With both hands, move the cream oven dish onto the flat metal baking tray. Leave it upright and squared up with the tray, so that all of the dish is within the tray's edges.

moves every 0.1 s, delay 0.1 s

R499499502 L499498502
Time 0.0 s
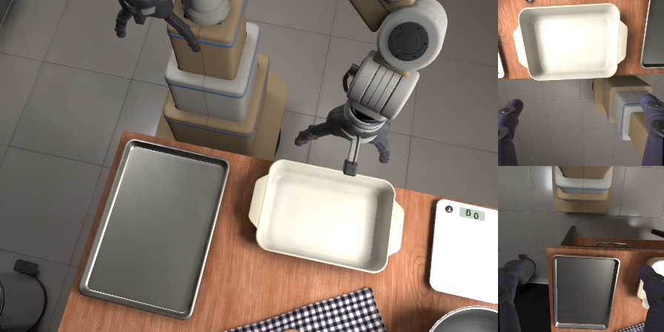C572 R460681370500600500597500478126t500426646i500574647e412591390 L544679312500600500403500523126t500575646i500426647e520593361

Le500506496
Le496513493
Le494518491
Le495519491
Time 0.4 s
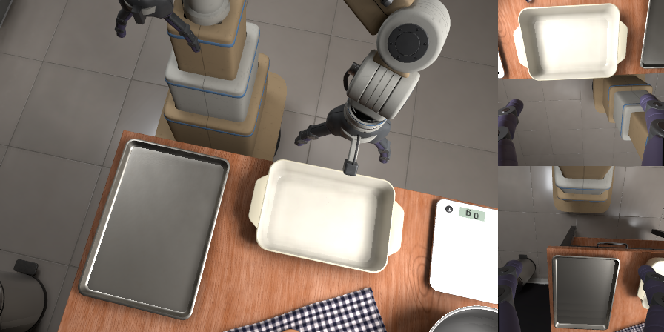C572 R460681370500600500597500478126t500426646i500574647e412591389 L544679313500600500403500523126t500575646i500426647e518595360

R499499501t500503500i500497500 L500499501t500497500i500504500e496520491
R500497497502502497500t500512500i500488500 L503499498502499495500t500488500i500512500e502514492
R502495492504504494500 L507499493504498490500t500488500i500512500
R503495488506505491500t500510499i500490499 L510498487505496485500t500490500i500511500e513502494
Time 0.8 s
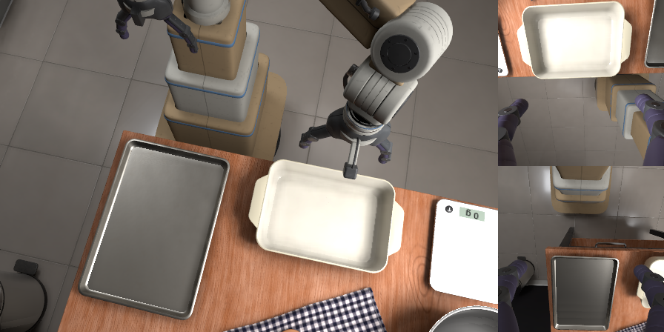C572 R461681368504600503597497475111t500436646i500563647e410592389 L545679311507600503403506522111t500564646i500437647e517603357

R503495486507505489500t500507500i500490500 L512496484504495482500t500493500i500511500e515500494
R502496487507506489500t500506500i500489500 L511493482502494482500t500495500i500511500e515504493
R502496488507506489500t500505500i500488500 L510492483501494482500t500495500i500511500
R502496488506506489500t500506500i500489500 L509491485499493482500t500494500i500511500
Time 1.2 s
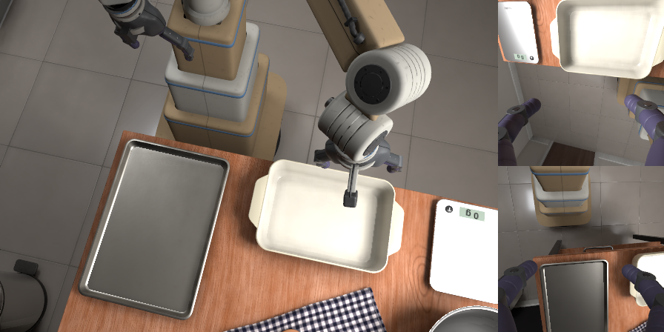C572 R463679362520597512593485466090t500444646i500551647e403596386 L551677303532594509406531514090t500556646i500449647e523604354

R501497488506506489500t500507500i500489500 L509492486498493482500t500493500i500511500
R500498488506506489500t500508500i500488500 L508492488497493482500t500492500i500511500
R500499488506507489500t500508500i500488500 L508493490496493481500t500492500i500512500
R500500488506507488500t500508500i500488500 L508495492496494481500t500492500i500512500
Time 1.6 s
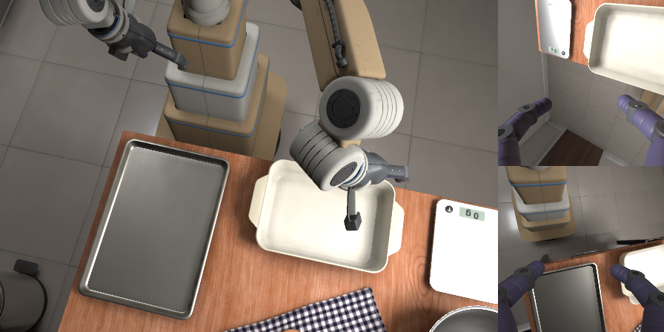C572 R464678356537591518586474456067t500453646i500537647e397603383 L555674296555583510416555502068t500547646i500463647e525610351

R499500489506507488500t500508500i500494500 L508498495497494481500t500492500i500510500
R499501489506507488500t500508500i500495500 L509502497497495481500t500492500i500506500
R499501489506507489500t500512500i500496500 L510506499497497480500t500489500i500504500
R499502490506507489500t500508500i500499500 L511510501499499480500i500501500
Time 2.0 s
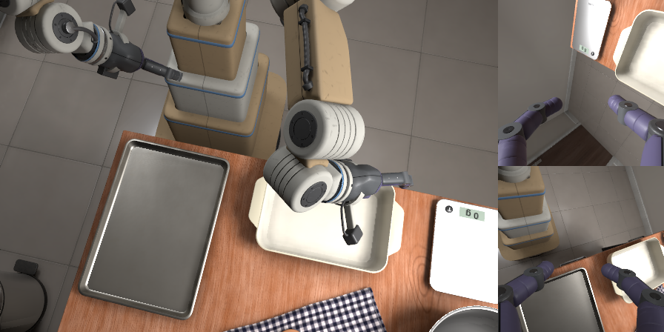C572 R464679351552583521577466446051t500463646i500530647e392609382 L559674293572569512432573494050t500538647i500472647e524617349

R499503490506507489500t500508498i500485496 L513514503500501480500t500492498i500514496
R500503490505507489500t500503500i500498500 L516517505501503481500t500497500i500501500
R500503491505508489500t500510498i500486497 L519520507503505481500t500497500i500498500
R499504491505508490500t500501501i500505502 L521521508504506482500
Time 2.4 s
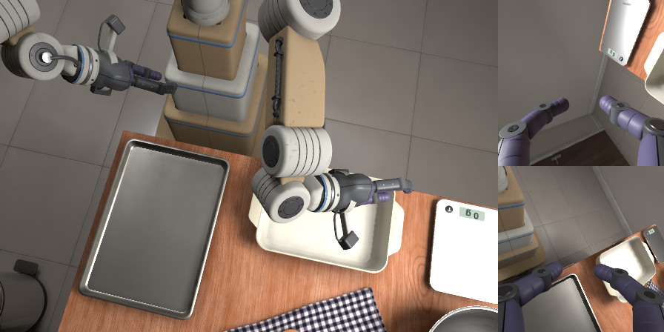C572 R464680346567571521564459435034t500472646i500523646e387618381 L566681293589545511455589496035t500529646i500478646e521631349

R499505491506508490500i500505501 L523520508505507482500
R500505492506509490500 L527519508505509483500
R500505492505509490500i500504500 L530517509505510484500
R500506491505509490500 L534512510504511484500
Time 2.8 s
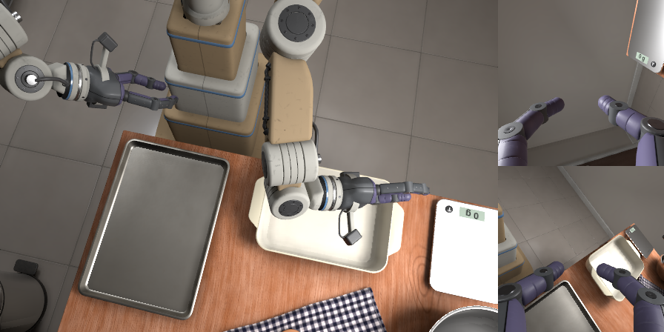C572 R465682341579559518550457425036t500473646i500526647e382627381 L577689295598521502479598506038t500528646i500473646e520646350

R500506492506509490500 L536505510503512485500
R500506493506509491500 L531498509500512489500
R501505495504508493500 L520492508495511493500e498548528
R501504495504507494500 L515489507492512496500e500547531
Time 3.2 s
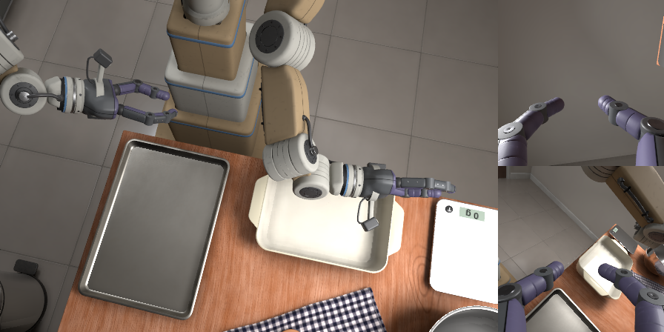C572 R465685337588547511534458416038t500473646i500527646e379637382 L590692297599502486499600509038t500528646i500473646e518665358

R501504495505508493500 L509488506490512499500e501539532
R502505494506509492500 L504487505487512502500e502531530
R502506493506510492500 L499489505485511504500e505526526
R502506492506510492500 L497491505485510506500e508521522
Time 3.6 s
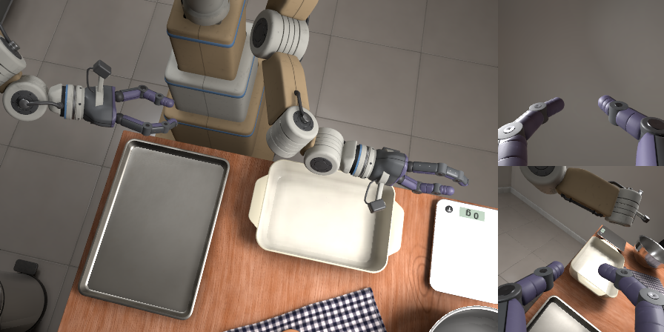C572 R466688333593535502517462409038t500473646i500527646e377648385 L593687298595500468497599490038t500528646i500473646e519686375

R503506492507510493500 L495493506485509508500e510517519
R504506493507510493500 L494495506484509509500e511515517
R504505493507511493500 L493497507485508510500e512514516
R504504493508511493500 L493498507485507510500e512512514
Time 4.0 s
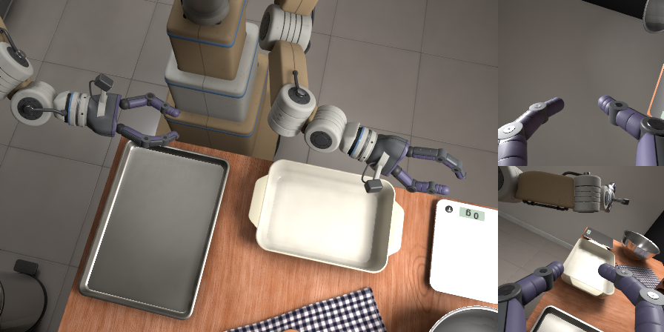C572 R467690329596527493501470405038t500472646i500527646e377654387 L591686300590503457483595472038t500528646i500473646e522692382

R504503493508510494500 L492500507486506511500e507509513
R504503493507510494500 L492501507486506511500e501507513
R504502492507511494500 L491501507486506512500e503507513
R504502493508511494500 L491502507486505513500e506507513
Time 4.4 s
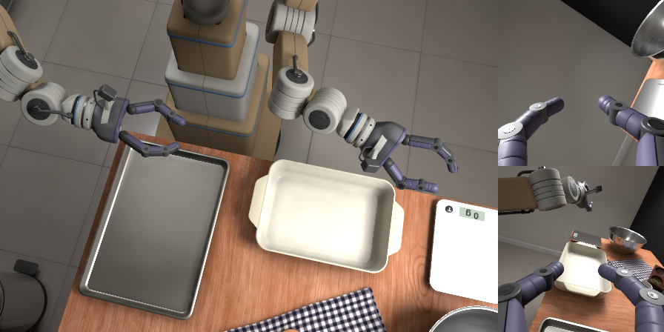C572 R469692325596519481485482403038t500472646i500527646e377662390 L587687302585508447464583456038t500528646i500473646e525697389

R505502493509511495500 L492503508487505513500
R505502493509510495500 L492503508487504514500
R503501493508510495500 L492503509487504514500
R503501493508511496500 L493504509487503514500e507505512
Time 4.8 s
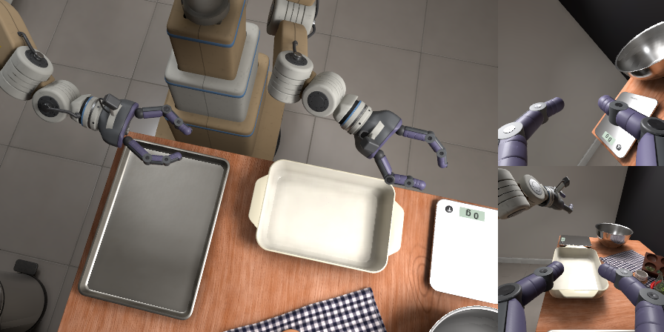C572 R471693321594515469469496405038t500472646i500527646e379669393 L584688305578514439446564445038t500528646i500473646e526699396

R503500493509511496500 L493505509487503515500e510506512
R504500493509510496500 L493505509488503515500
R504500494510510496500e504506503 L493505509489502515500
R503500494510510497500 L493505510489502515500
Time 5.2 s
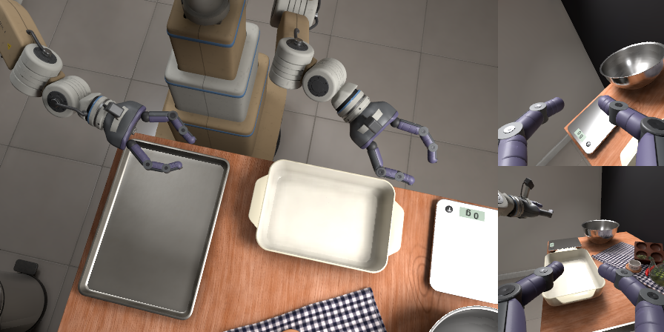C572 R472694317589514457455511411038t500472646i500527646e380674396 L580691308572519433432539438038t500528646i500473646e528702402

R502499495510510497500 L494505510488501516500
R502499496510510497500 L495505511489501516500e505503512
R502500496509510498500 L496505510490501516500e512504510
R502500497510510499500 L496506510490500517500e511504511
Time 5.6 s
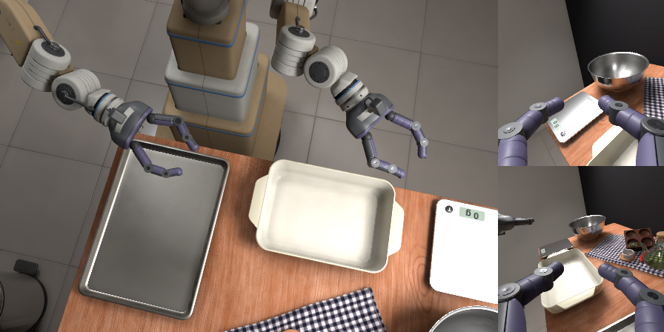C572 R472694314583518447444526421038t500472646i500527646e382676397 L578694312565525428425512435038t500528646i500473646e529703408

R502500498510510499500 L496506511490499517500
R502499499510510499500e511509504 L496505511490499517500
R502499501511510500500e514511505 L497505511490498517500
R502499502511509501500e514510503 L498505511491498517500
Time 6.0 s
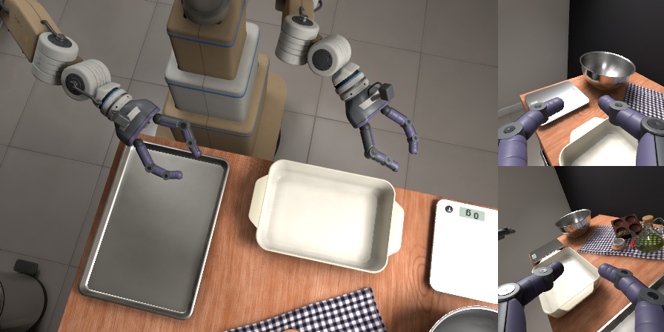C572 R473695312574527438433539437038t500472646i500527646e386681400 L576697316558530425427480435038t500528646i500473646e532704416

R503499504510509503500e515508502 L498505512491498517500
R503499506510509504500e515506501 L498505512491497517500
R502498506509507503500e514504500 L499504510493497514500
R501498506508506503500e512502499 L500503508495498511500
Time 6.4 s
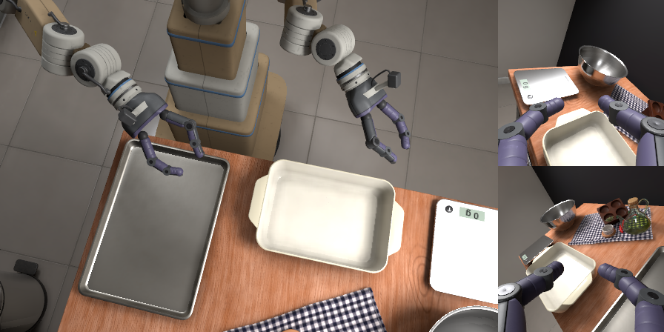C572 R474696314565537434425544450038t500472646i500527646e390683400 L575700320554535423436457436038t500528646i500473646e533704420

R500498504e507500498 L500500505497499506500
hold
L499499501
hold
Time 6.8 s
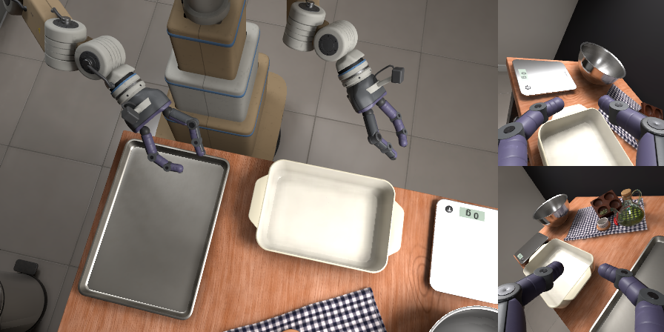C572 R474696315562542434422545456038t500472646i500527646e393684400 L575701321552536423440450437038t500528646i500473646e534704422

hold
hold
R499498503 L500498502
R499497503 L499497503
L499497503
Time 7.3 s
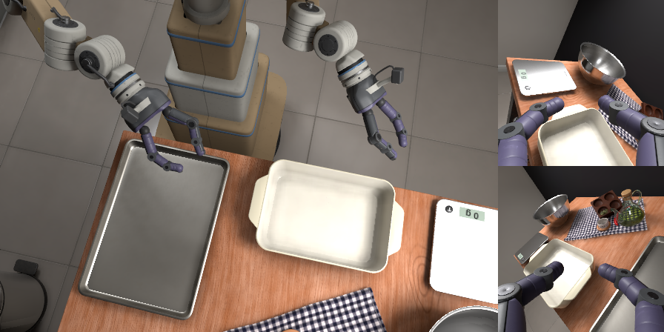C572 R474695315562542434422545456038t500472646i500527646e393684400 L575701322552536423440451437038t500528646i500473646e534704422

hold
hold
L500500501
R500503502e508510503 L500504501e499505498
R500510502e514521506 L500510501e499512497
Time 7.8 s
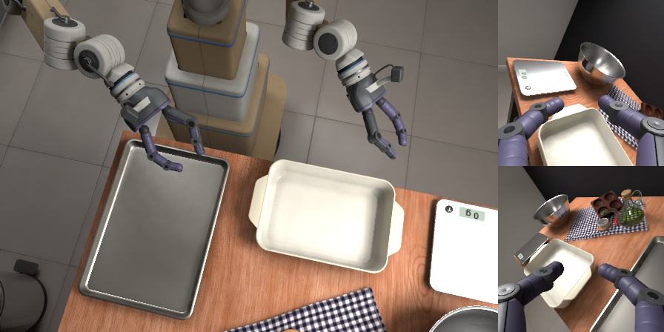C572 R474695315562542434422545456038t500472646i500527646e393684400 L575701322552536423440451437038t500528646i500473646e533704423

R500518502e516528507 L500516501e499519497
R499522501e515529507 L500521501e501521500
R499526501e515531508 L499525501e503522502
R500525502e514529507 L499525502e503522502
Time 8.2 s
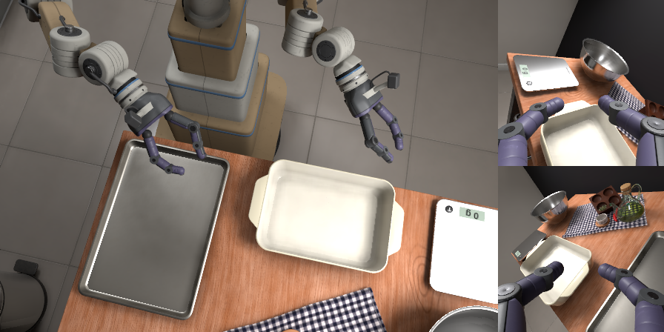C572 R474704315562542434422545456038t500472646i500527646e401698405 L575709322552536423440451437038t500528646i500473646e534713423

R500521502e509524503 L500521502e501521499
R500520501e504522500 L500520501e500521498
R499520501e501521499 L499519501e499521498
R499519501e501521499 L499519501e499521498
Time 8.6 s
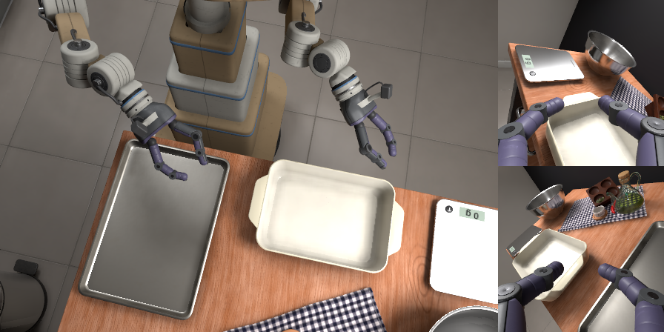C572 R474713315562542434422545456038t500472646i500527646e403706406 L575718322552536423440451437038t500528646i500473646e534720424

R499519501e501521499 L500519501e499522498
R500519501e500521498 L500519501e500521498
R500520502e500521498 L499520501e500522498
R500519502e500521499 L499519501e499521498
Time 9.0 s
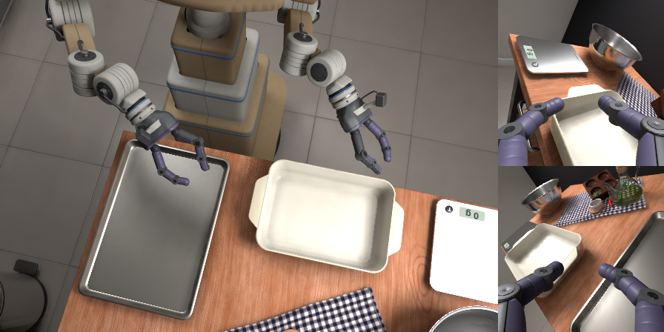C572 R474722315562542434422545456038t500472646i500527646e403715406 L575727322552536423440451437038t500528646i500473646e534729424

R499518501e500520498 L500518501e499521498
R499516501e500520497 L500516502e498521496
R500512501e500518496 L500512502e496520494
R500505501e501510497 L499505501e496512495
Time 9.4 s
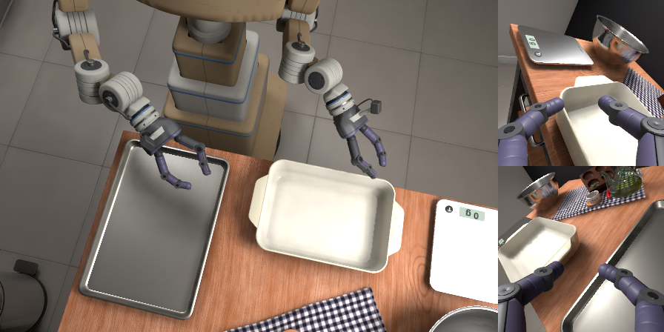C572 R474730315562542434422545456038t500472646i500527646e403724405 L575736322552536423440451437038t500528646i500473646e534738423

hold
hold
hold
hold
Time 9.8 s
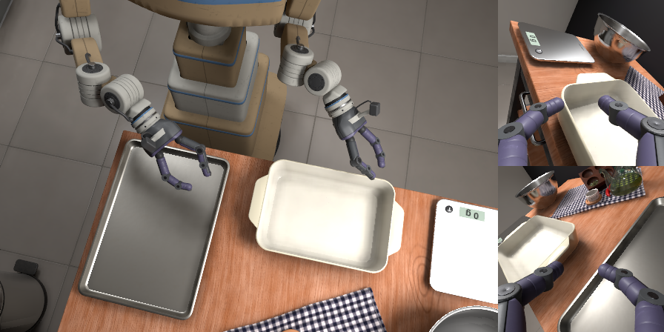C572 R474732315562542434422545456038t500472646i500527646e403727405 L575737322552536423440451437038t500528646i500473646e533741422

L500514497500500501500t500495500i500504500
L500527494
L499530494t500495500i500504500
L498525495499500500500t500495500i500504500
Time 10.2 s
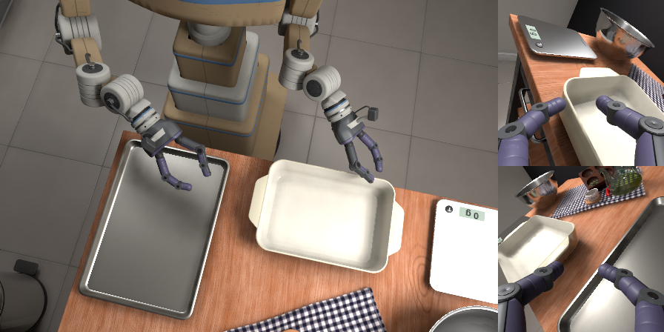C572 R474732315562542434422545456038t500472646i500527646e403727405 L575743320552536423441450437031t500524646i500476646e537741424

L499519497t500495500i500504500
L499512498t500495500i500504500
L499505500t500495500i500504500
Lt500495500i500504500
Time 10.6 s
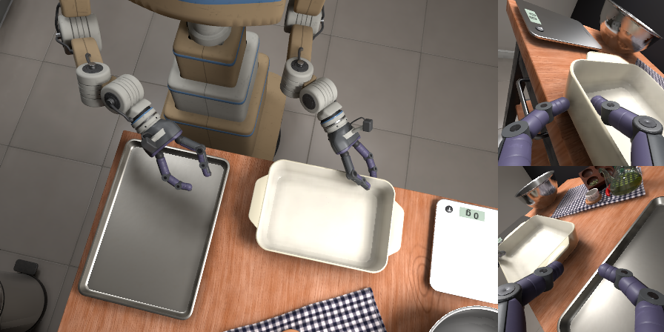C572 R474732315562542434422545456038t500472646i500527646e403727405 L575752318552536423441450437021t500518646i500480646e539741426

Lt500495500i500504500
Lt500495500i500504500
Lt500501500i500504500
L500499501t500499500i500501500
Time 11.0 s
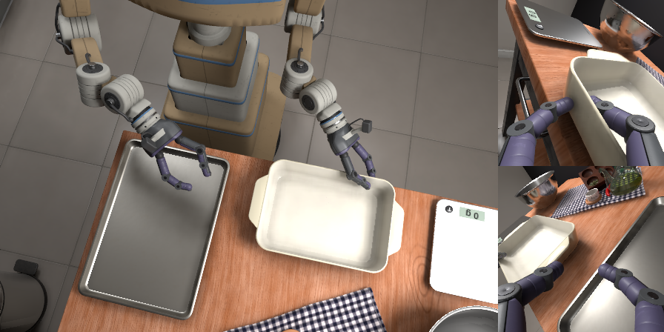C572 R474732315562542434422545456038t500472646i500527646e403727405 L575752318552536423441450437012t500513646i500485647e539741426

Lt500484492i500522489
Lt500469481i500540473
Lt500463473i500550458
Lt500466476
hold
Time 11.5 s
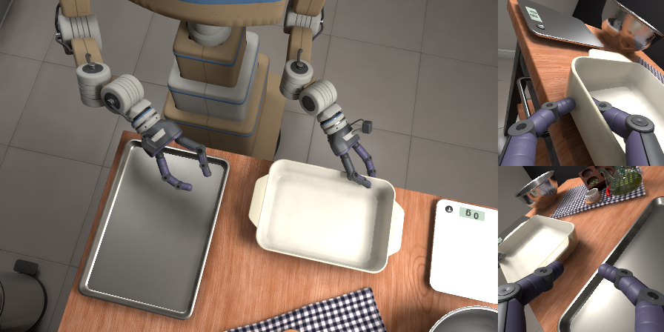C572 R474732315562542434422545456038t500472646i500527646e403727405 L575753318553537424442451436005t500508644i500486646e539741425

hold
L500498500498505500500
L500498498498509500500
R501499502 L501498494497513500500
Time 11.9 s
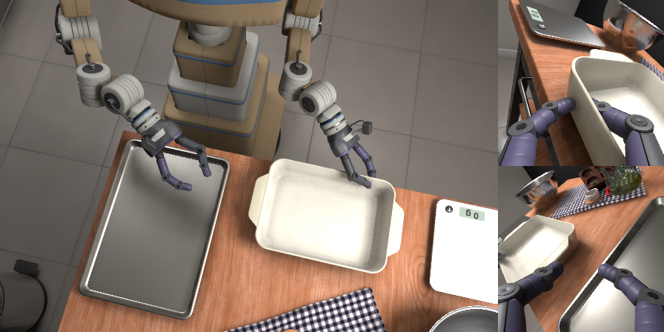C572 R474732315562542434422545456038t500472646i500527646e403727405 L575753318553538424441451435005t500508644i500486646e539742424

R503500501 L502498491497516500500
R506501500 L502498488496519500500
R508501500 L501498486496522501500t500467476i500550460
R510501501500499501500 L500498485496523501500
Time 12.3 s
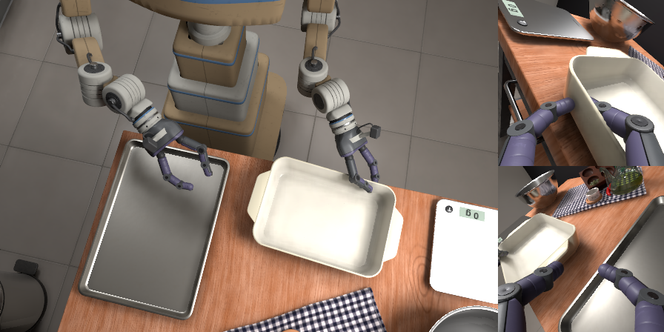C572 R475732315562542434422545456038t500472646i500527646e404727405 L576753314540538417432452445006t500508644i500485645e553741428

R512501502 L499498484496523500500e569475504
R516502501500499500500 L497498483496523500500
R518502501 L495498482497524501500
R518503501500499500500 L494498481497524501500
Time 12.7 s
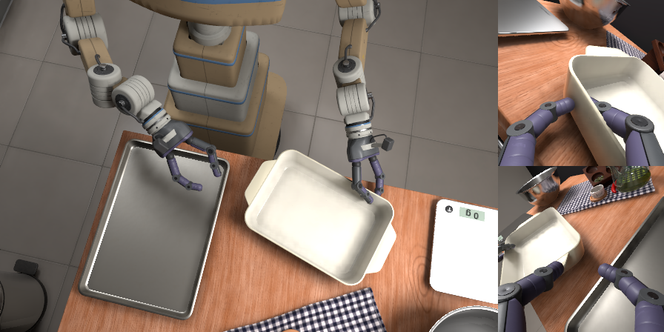C572 R481734315563543435423545455038t500472646i500527646e407727404 L576753307518539410420452464006t500508644i500485645e576734427

R518502502 L493498481496523501500e530482483
R517502501500499500500 L491498481497523502500e519488479
R517503501e506494494 L490498480497524502500e514490475
R516503501499499500500e503494493 L488499480497524502500e510491471
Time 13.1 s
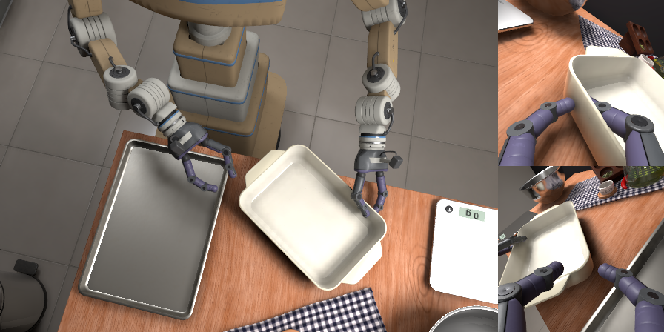C572 R489735315563543436423545454038t500472646i500527646e412726403 L573753298494539408413452485006t500508644i500486645e587727419

R515503502e503494493 L487499480498524502500e508491466
R512503502500499500500e503494493 L485498480498523502500e506490462
R509502501e502494494 L483498481498523502500e506486460
R505501501500499500500 L484498484498521502500
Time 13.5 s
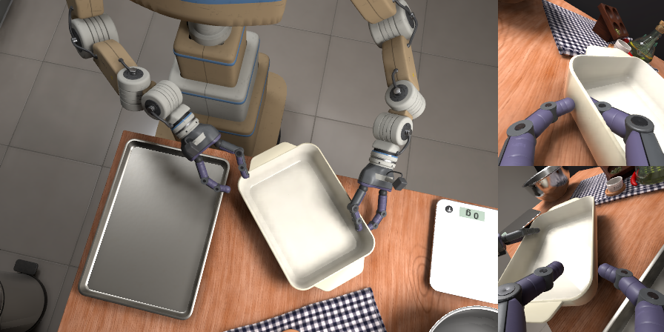C572 R496737315564543436424544453038t500472646i500527646e413723400 L568753290470540413412452509006t500508644i500486645e590724406

R503500501 L485498487498518503500
L488498491498514503500
L490498494499512503500
R499498502 L494498498
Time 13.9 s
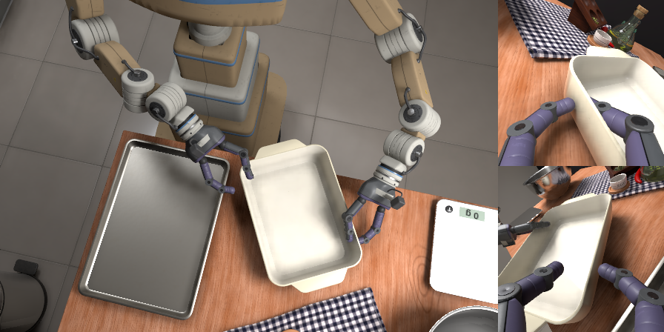C572 R498738315565543437424544452038t500472646i500527646e413722400 L562753283453539421416452526005t500508644i500486645e591719394

hold
hold
L497498503
hold
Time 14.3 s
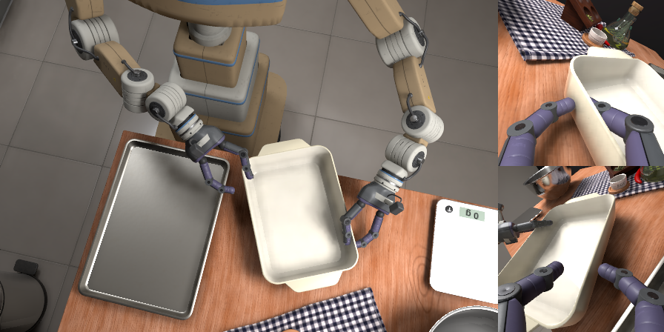C572 R497738315565543437424544452038t500472646i500527646e413723400 L561753282450539423417452529005t500507643i500486645e591718391

Re497496495 L498498504499504502500
Re493493492
R500501501t500505500i500495500e494493492
R505513501500499500500e503497498 L498498504500499500500
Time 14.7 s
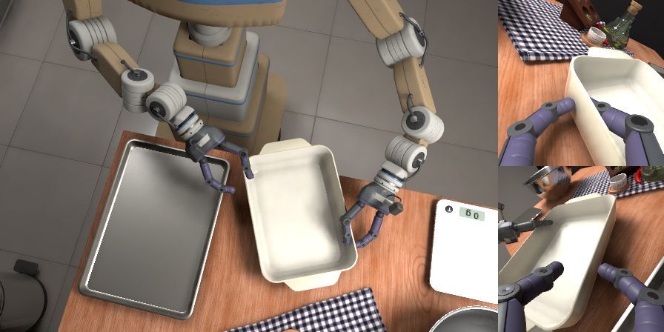C572 R498738315565543437424544452038t500473646i500527646e411721398 L561753282450540423417453530005t500507643i500486645e591718391

R509524501t500506500e510500501 L497498504501495498500
R509527502t500505500i500495500e509499500 L497498504502493497500
R506524502t500505500i500495500e505497498 L497498503502493497500i500547462e492509504
R503518502t500505500i500495500e504496497 L497497503502492497500
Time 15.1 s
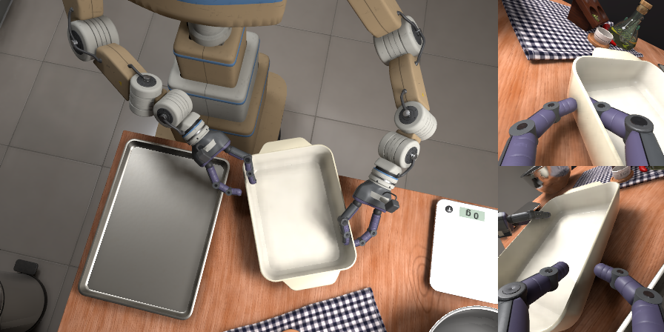C572 R501747315565543438424544452026t500479646i500522646e413721398 L561753282458543420413456522002t500507643i500489644e590720394

R501510502t500505500i500495500e503497497 L498497502502492497500e488511502
R501504502t500505500i500495500 L498497502502491496500e485513501
Rt500505500i500495500 L498497502502491496500e483513500
Rt500505500i500495500 L498497502503491496500t500468476i500544463
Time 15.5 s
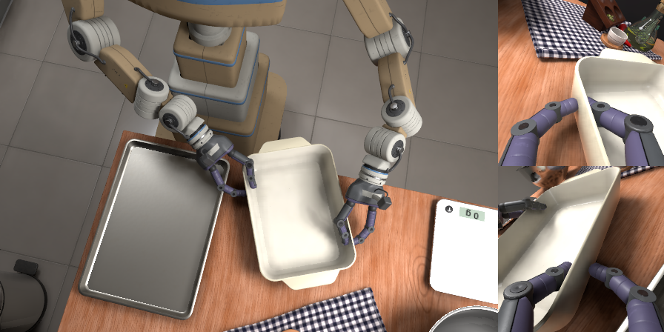C572 R502752315565543438424544452013t500486646i500516646e414721398 L560753283473549417408462508000t500507643i500491644e585725396

Rt500505500i500495500 L498497502502492496500e484509498
Rt500505500i500495500 L499497501501495497500
Rt500508496i500488495
Rt500522486i500467479 Lt500470478
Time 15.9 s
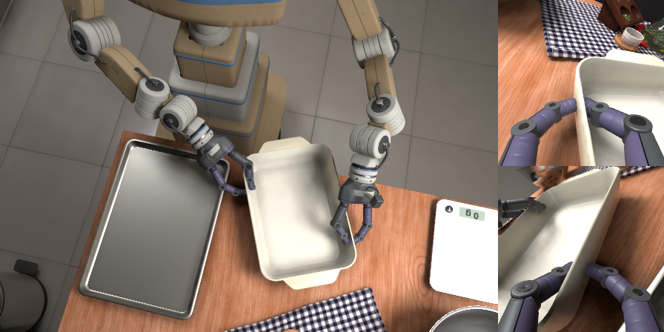C572 R502752315565543438424544452005t500491647i500512647e414720398 L560753283485553416405468496000t500505642i500490644e579729397

Rt500534475i500453460 L500497501500500501500
Rt500536473i500451456
R498498502500499499500
hold
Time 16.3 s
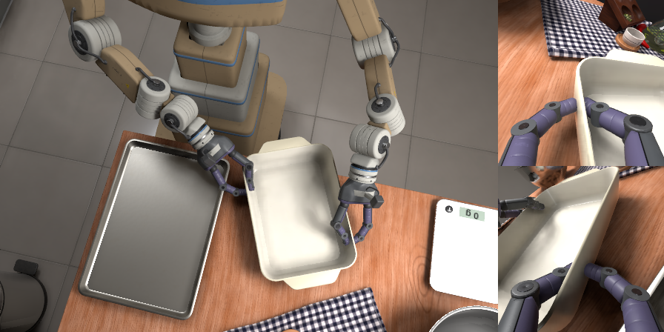C572 R502753314564544437424544452001t500493645i500510646e415720398 L560753283486553416405468496000t500505642i500490644e579729397

hold
R499492502 L500492501
R499485502 L500485501
R498474502e499499499 L498473500e495499490
R493465503499499498500e496501500 L493466499499501500500e485503484
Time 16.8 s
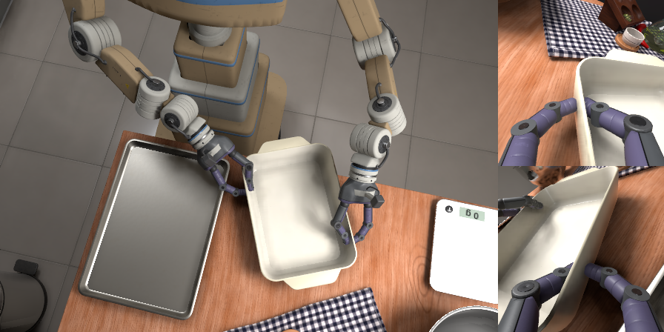C572 R502752314564545437423543453001t500493645i500511646e414720397 L560751283485554417405468496000t500505642i500490644e579729396

R479468506499502498500e489508507 L476471496499504500500e477504479
R464478506499504498500e482514514 L458479492499506500500
R457487506499505497500e482518520 L449487490499507501500
R455493506499506497500e481517521 L447492490499507501500
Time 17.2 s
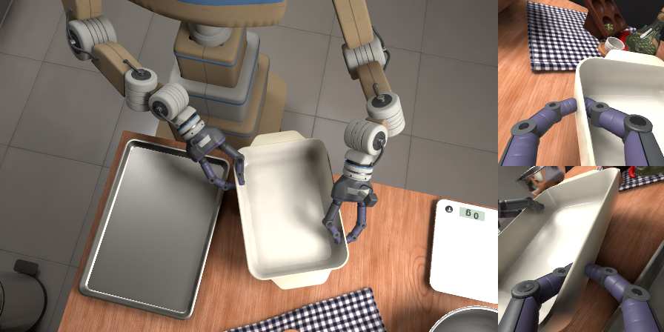C572 R494741315561545434421543456001t500493645i500511646e410724401 L551742281482553417405468500000t500505642i500491644e571731390

R457495506499506498500e478513517 L449494491499507500500
R457495506499506498500e475509515 L448494491499508500500
R458495506499505498500e475507514 L448494491499508501500
R457496507499505498500e475505515 L447494490499508501500
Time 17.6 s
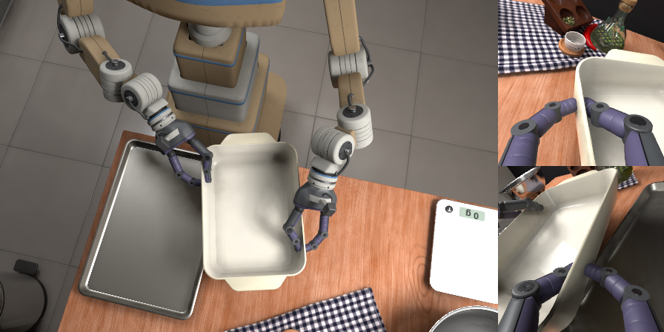C572 R476740317554544428417543465001t500493645i500511646e401730409 L529741277474553420406468510000t500505642i500491644e562731383

R458496506499505498500e479506516 L447494491499507500500
R458495506499506498500e486508519 L447494491499507500500
R459496506499506498500 L448494491499507501500
R458497506499506498500 L447495491499508501500
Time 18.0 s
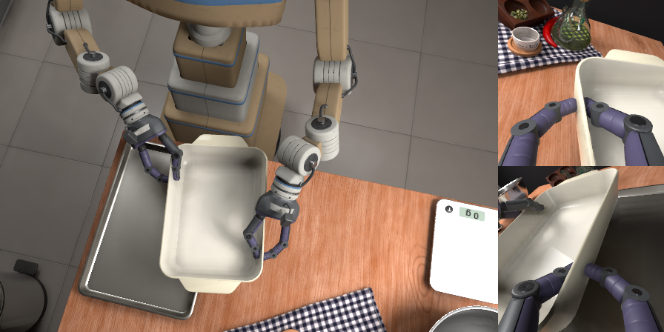C572 R456740319545544422414543474001t500493645i500511646e392734419 L503741273465553423407468521000t500505642i500491644e550728375

R458500505499505498500 L447498491499508501500
R460503505499505498500 L448500492499507501500
R464504505499505498500 L452502493499506500500e477484483
R467504505499504498500 L457502494499506500500
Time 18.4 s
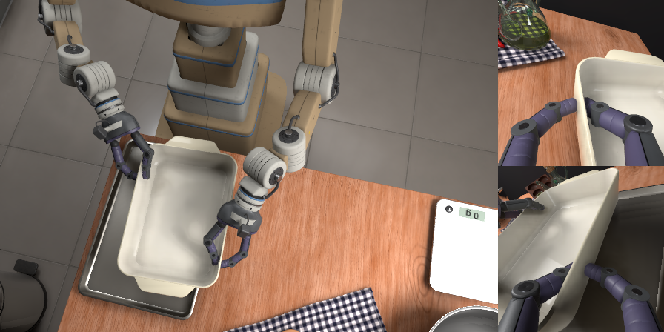C572 R440741320538544419412543482001t500493645i500511646e386735424 L484742270457553427410467529000t500505642i500490644e541725371

R475503504499503499500 L468500496499505501500
R483501504499502499500 L477498497499503501500
R492498503 L488496498499502501500
R498496502498499498500
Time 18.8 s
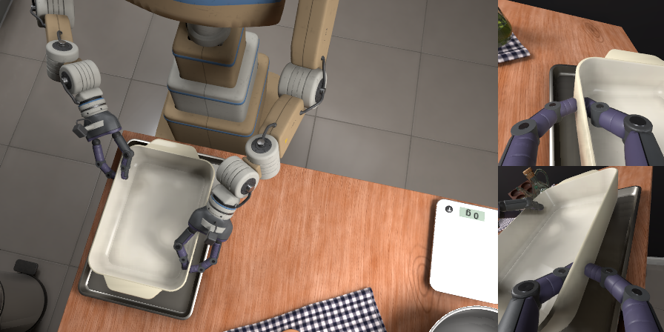C572 R428744321532544416410543489001t500493645i500511646e382735429 L468745268453553430412468535000t500505642i500490644e533720366

R501496502
hold
R501497502 L501496500
R501501500 L501500498
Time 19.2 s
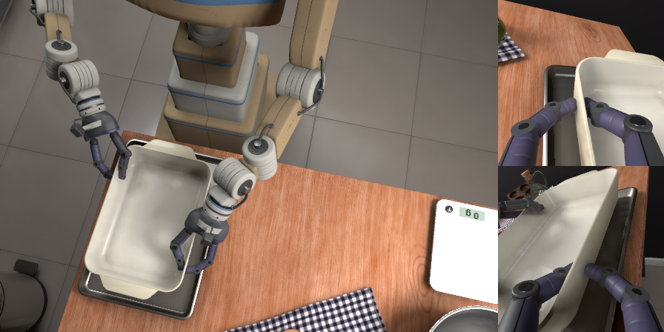C572 R428744321532544416410543489001t500493645i500511646e382735430 L468745268452553430412468536000t500505642i500490644e533720366

R501506498e498498497 L502504496
R501509498e498499497 L502507496
R501509498499498498500 L502508497
R501508500 L501506498
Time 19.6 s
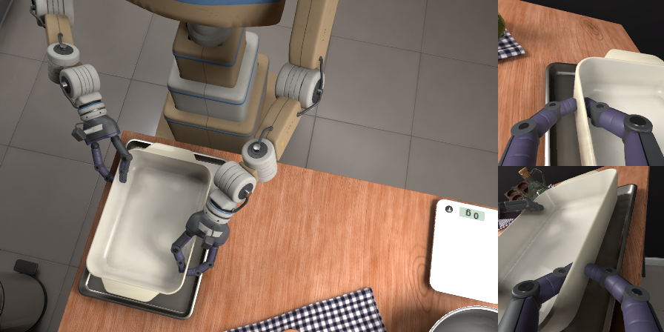C572 R428747319532544416411543488001t500493645i500511646e382735429 L468748267452553430412468536000t500505642i500490644e532719366

R501505502 L501504499
R501503503 L501502501
R502502503 L501501501
R502501502 L501502500500499500500
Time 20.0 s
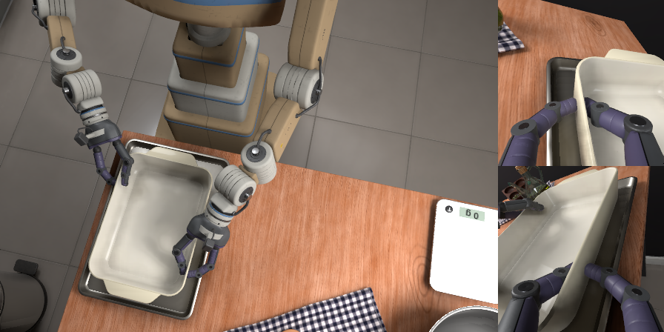C572 R428751319532544416411543488001t500493645i500511646e383735430 L468752266452552430412468536000t500505642i500491644e532720366

R502501502
L502502500
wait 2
R502503501t500519489i500470482 Lt500483491i500526485
Rt500500501i500499500 L502501500t500499500i500501500
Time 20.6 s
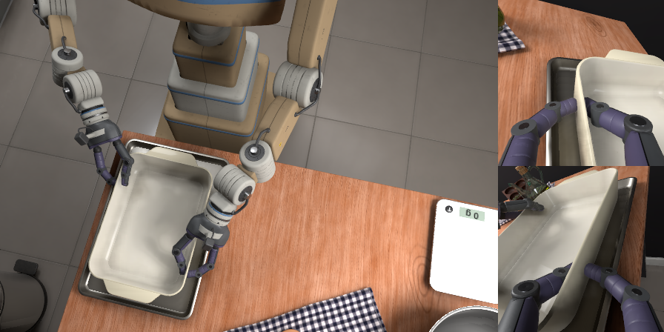C572 R428752319532543416411543488001t500493645i500510646e383735430 L468752266453552429412468535000t500506643i500491644e531719366

R502502502t500498500i500502500 Lt500502500i500498500
R501501502t500496499i500504500 L501500500t500504500i500496500
R500497502t500489499i500510500 L502496501t500512501i500489501
R499491502t500476499i500522500 L503489501t500523502i500481502
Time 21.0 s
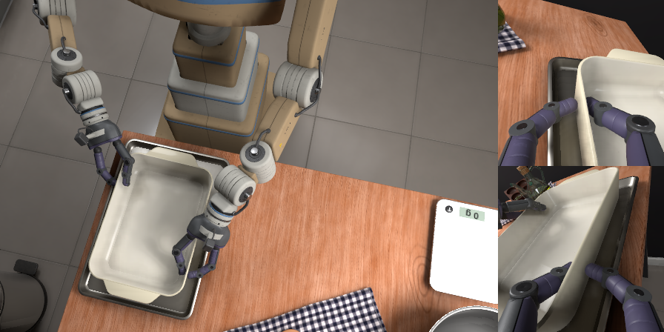C572 R428752319534543416411544487006t500489646i500513646e383735430 L468752266453553429412468535004t500509643i500489644e531719365

R497482503t500481501i500516501 L505480501t500519502i500485502
R495474503t500490500 L506473501t500510501i500490501
R494468503t500499501i500502500 L507468500e506493493
R493465502 L508465500
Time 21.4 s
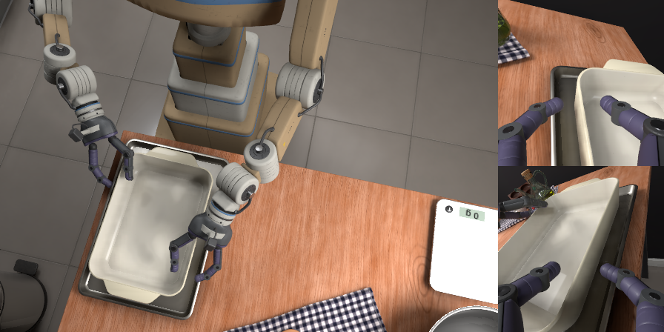C572 R426745320534542416412545487045t500468646i500530647e380734429 L470745266453553429412468535042t500530646i500472646e533719365

R492466502e500494485 L507465504
R490466503e509497484 L507466508
R490468503e519500481 L505469513
R491472502e537503477 L504473516
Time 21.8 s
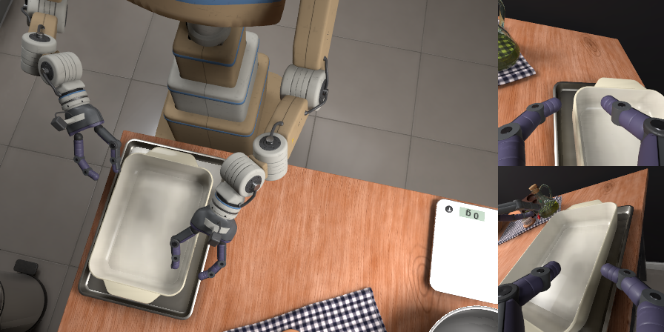C572 R423731321534542416412545487044t500469646i500530647e380732424 L473731267453552429412468535044t500531646i500470646e535717363

R493481502e544503478 L503480514
R496489502e537500482 L502487510
R499495502e521498489 L500494506t500501500
Re508498495
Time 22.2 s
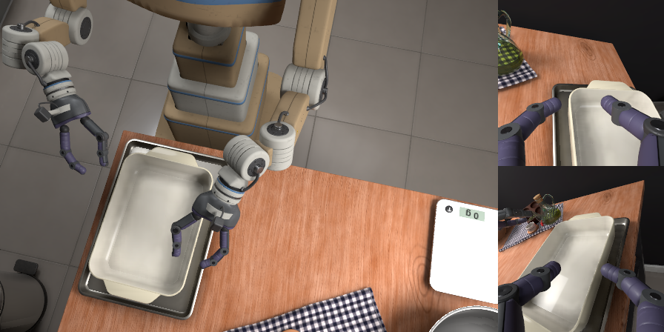C572 R419723321534542416412545486044t500469646i500530647e394733416 L474723272453552429412468535044t500531646i500470646e534719364

hold
R500498501
hold
hold
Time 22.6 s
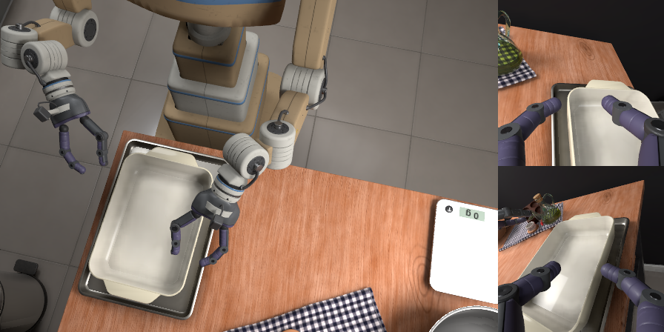C572 R419723321534543416412545487044t500469646i500530647e396733415 L474723273452553429412467535045t500531646i500470646e534719365

hold
hold
hold
hold
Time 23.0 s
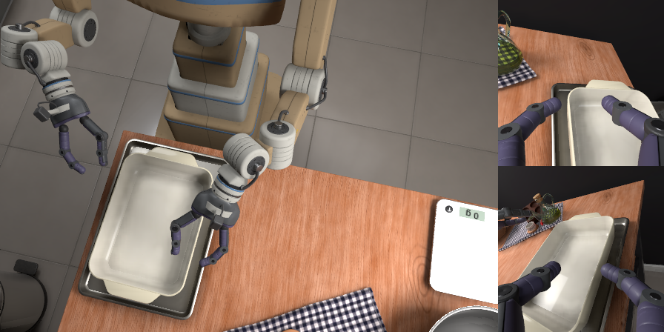C572 R419723321534543416412545487044t500469646i500530647e396733415 L474723272452553429412467535045t500531646i500470646e534719365

hold
hold
hold
hold
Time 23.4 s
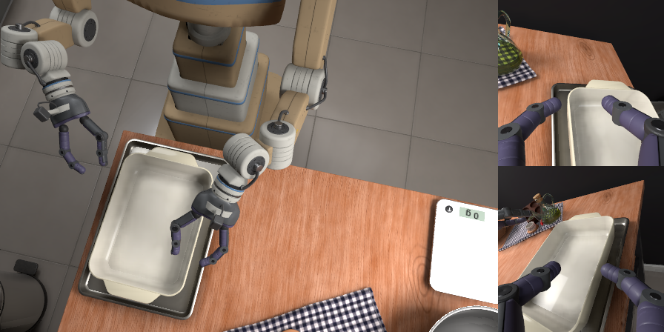C572 R419723321534543416412545487044t500469646i500530647e396733415 L474723272452553429412467535045t500531646i500470646e534719365

done
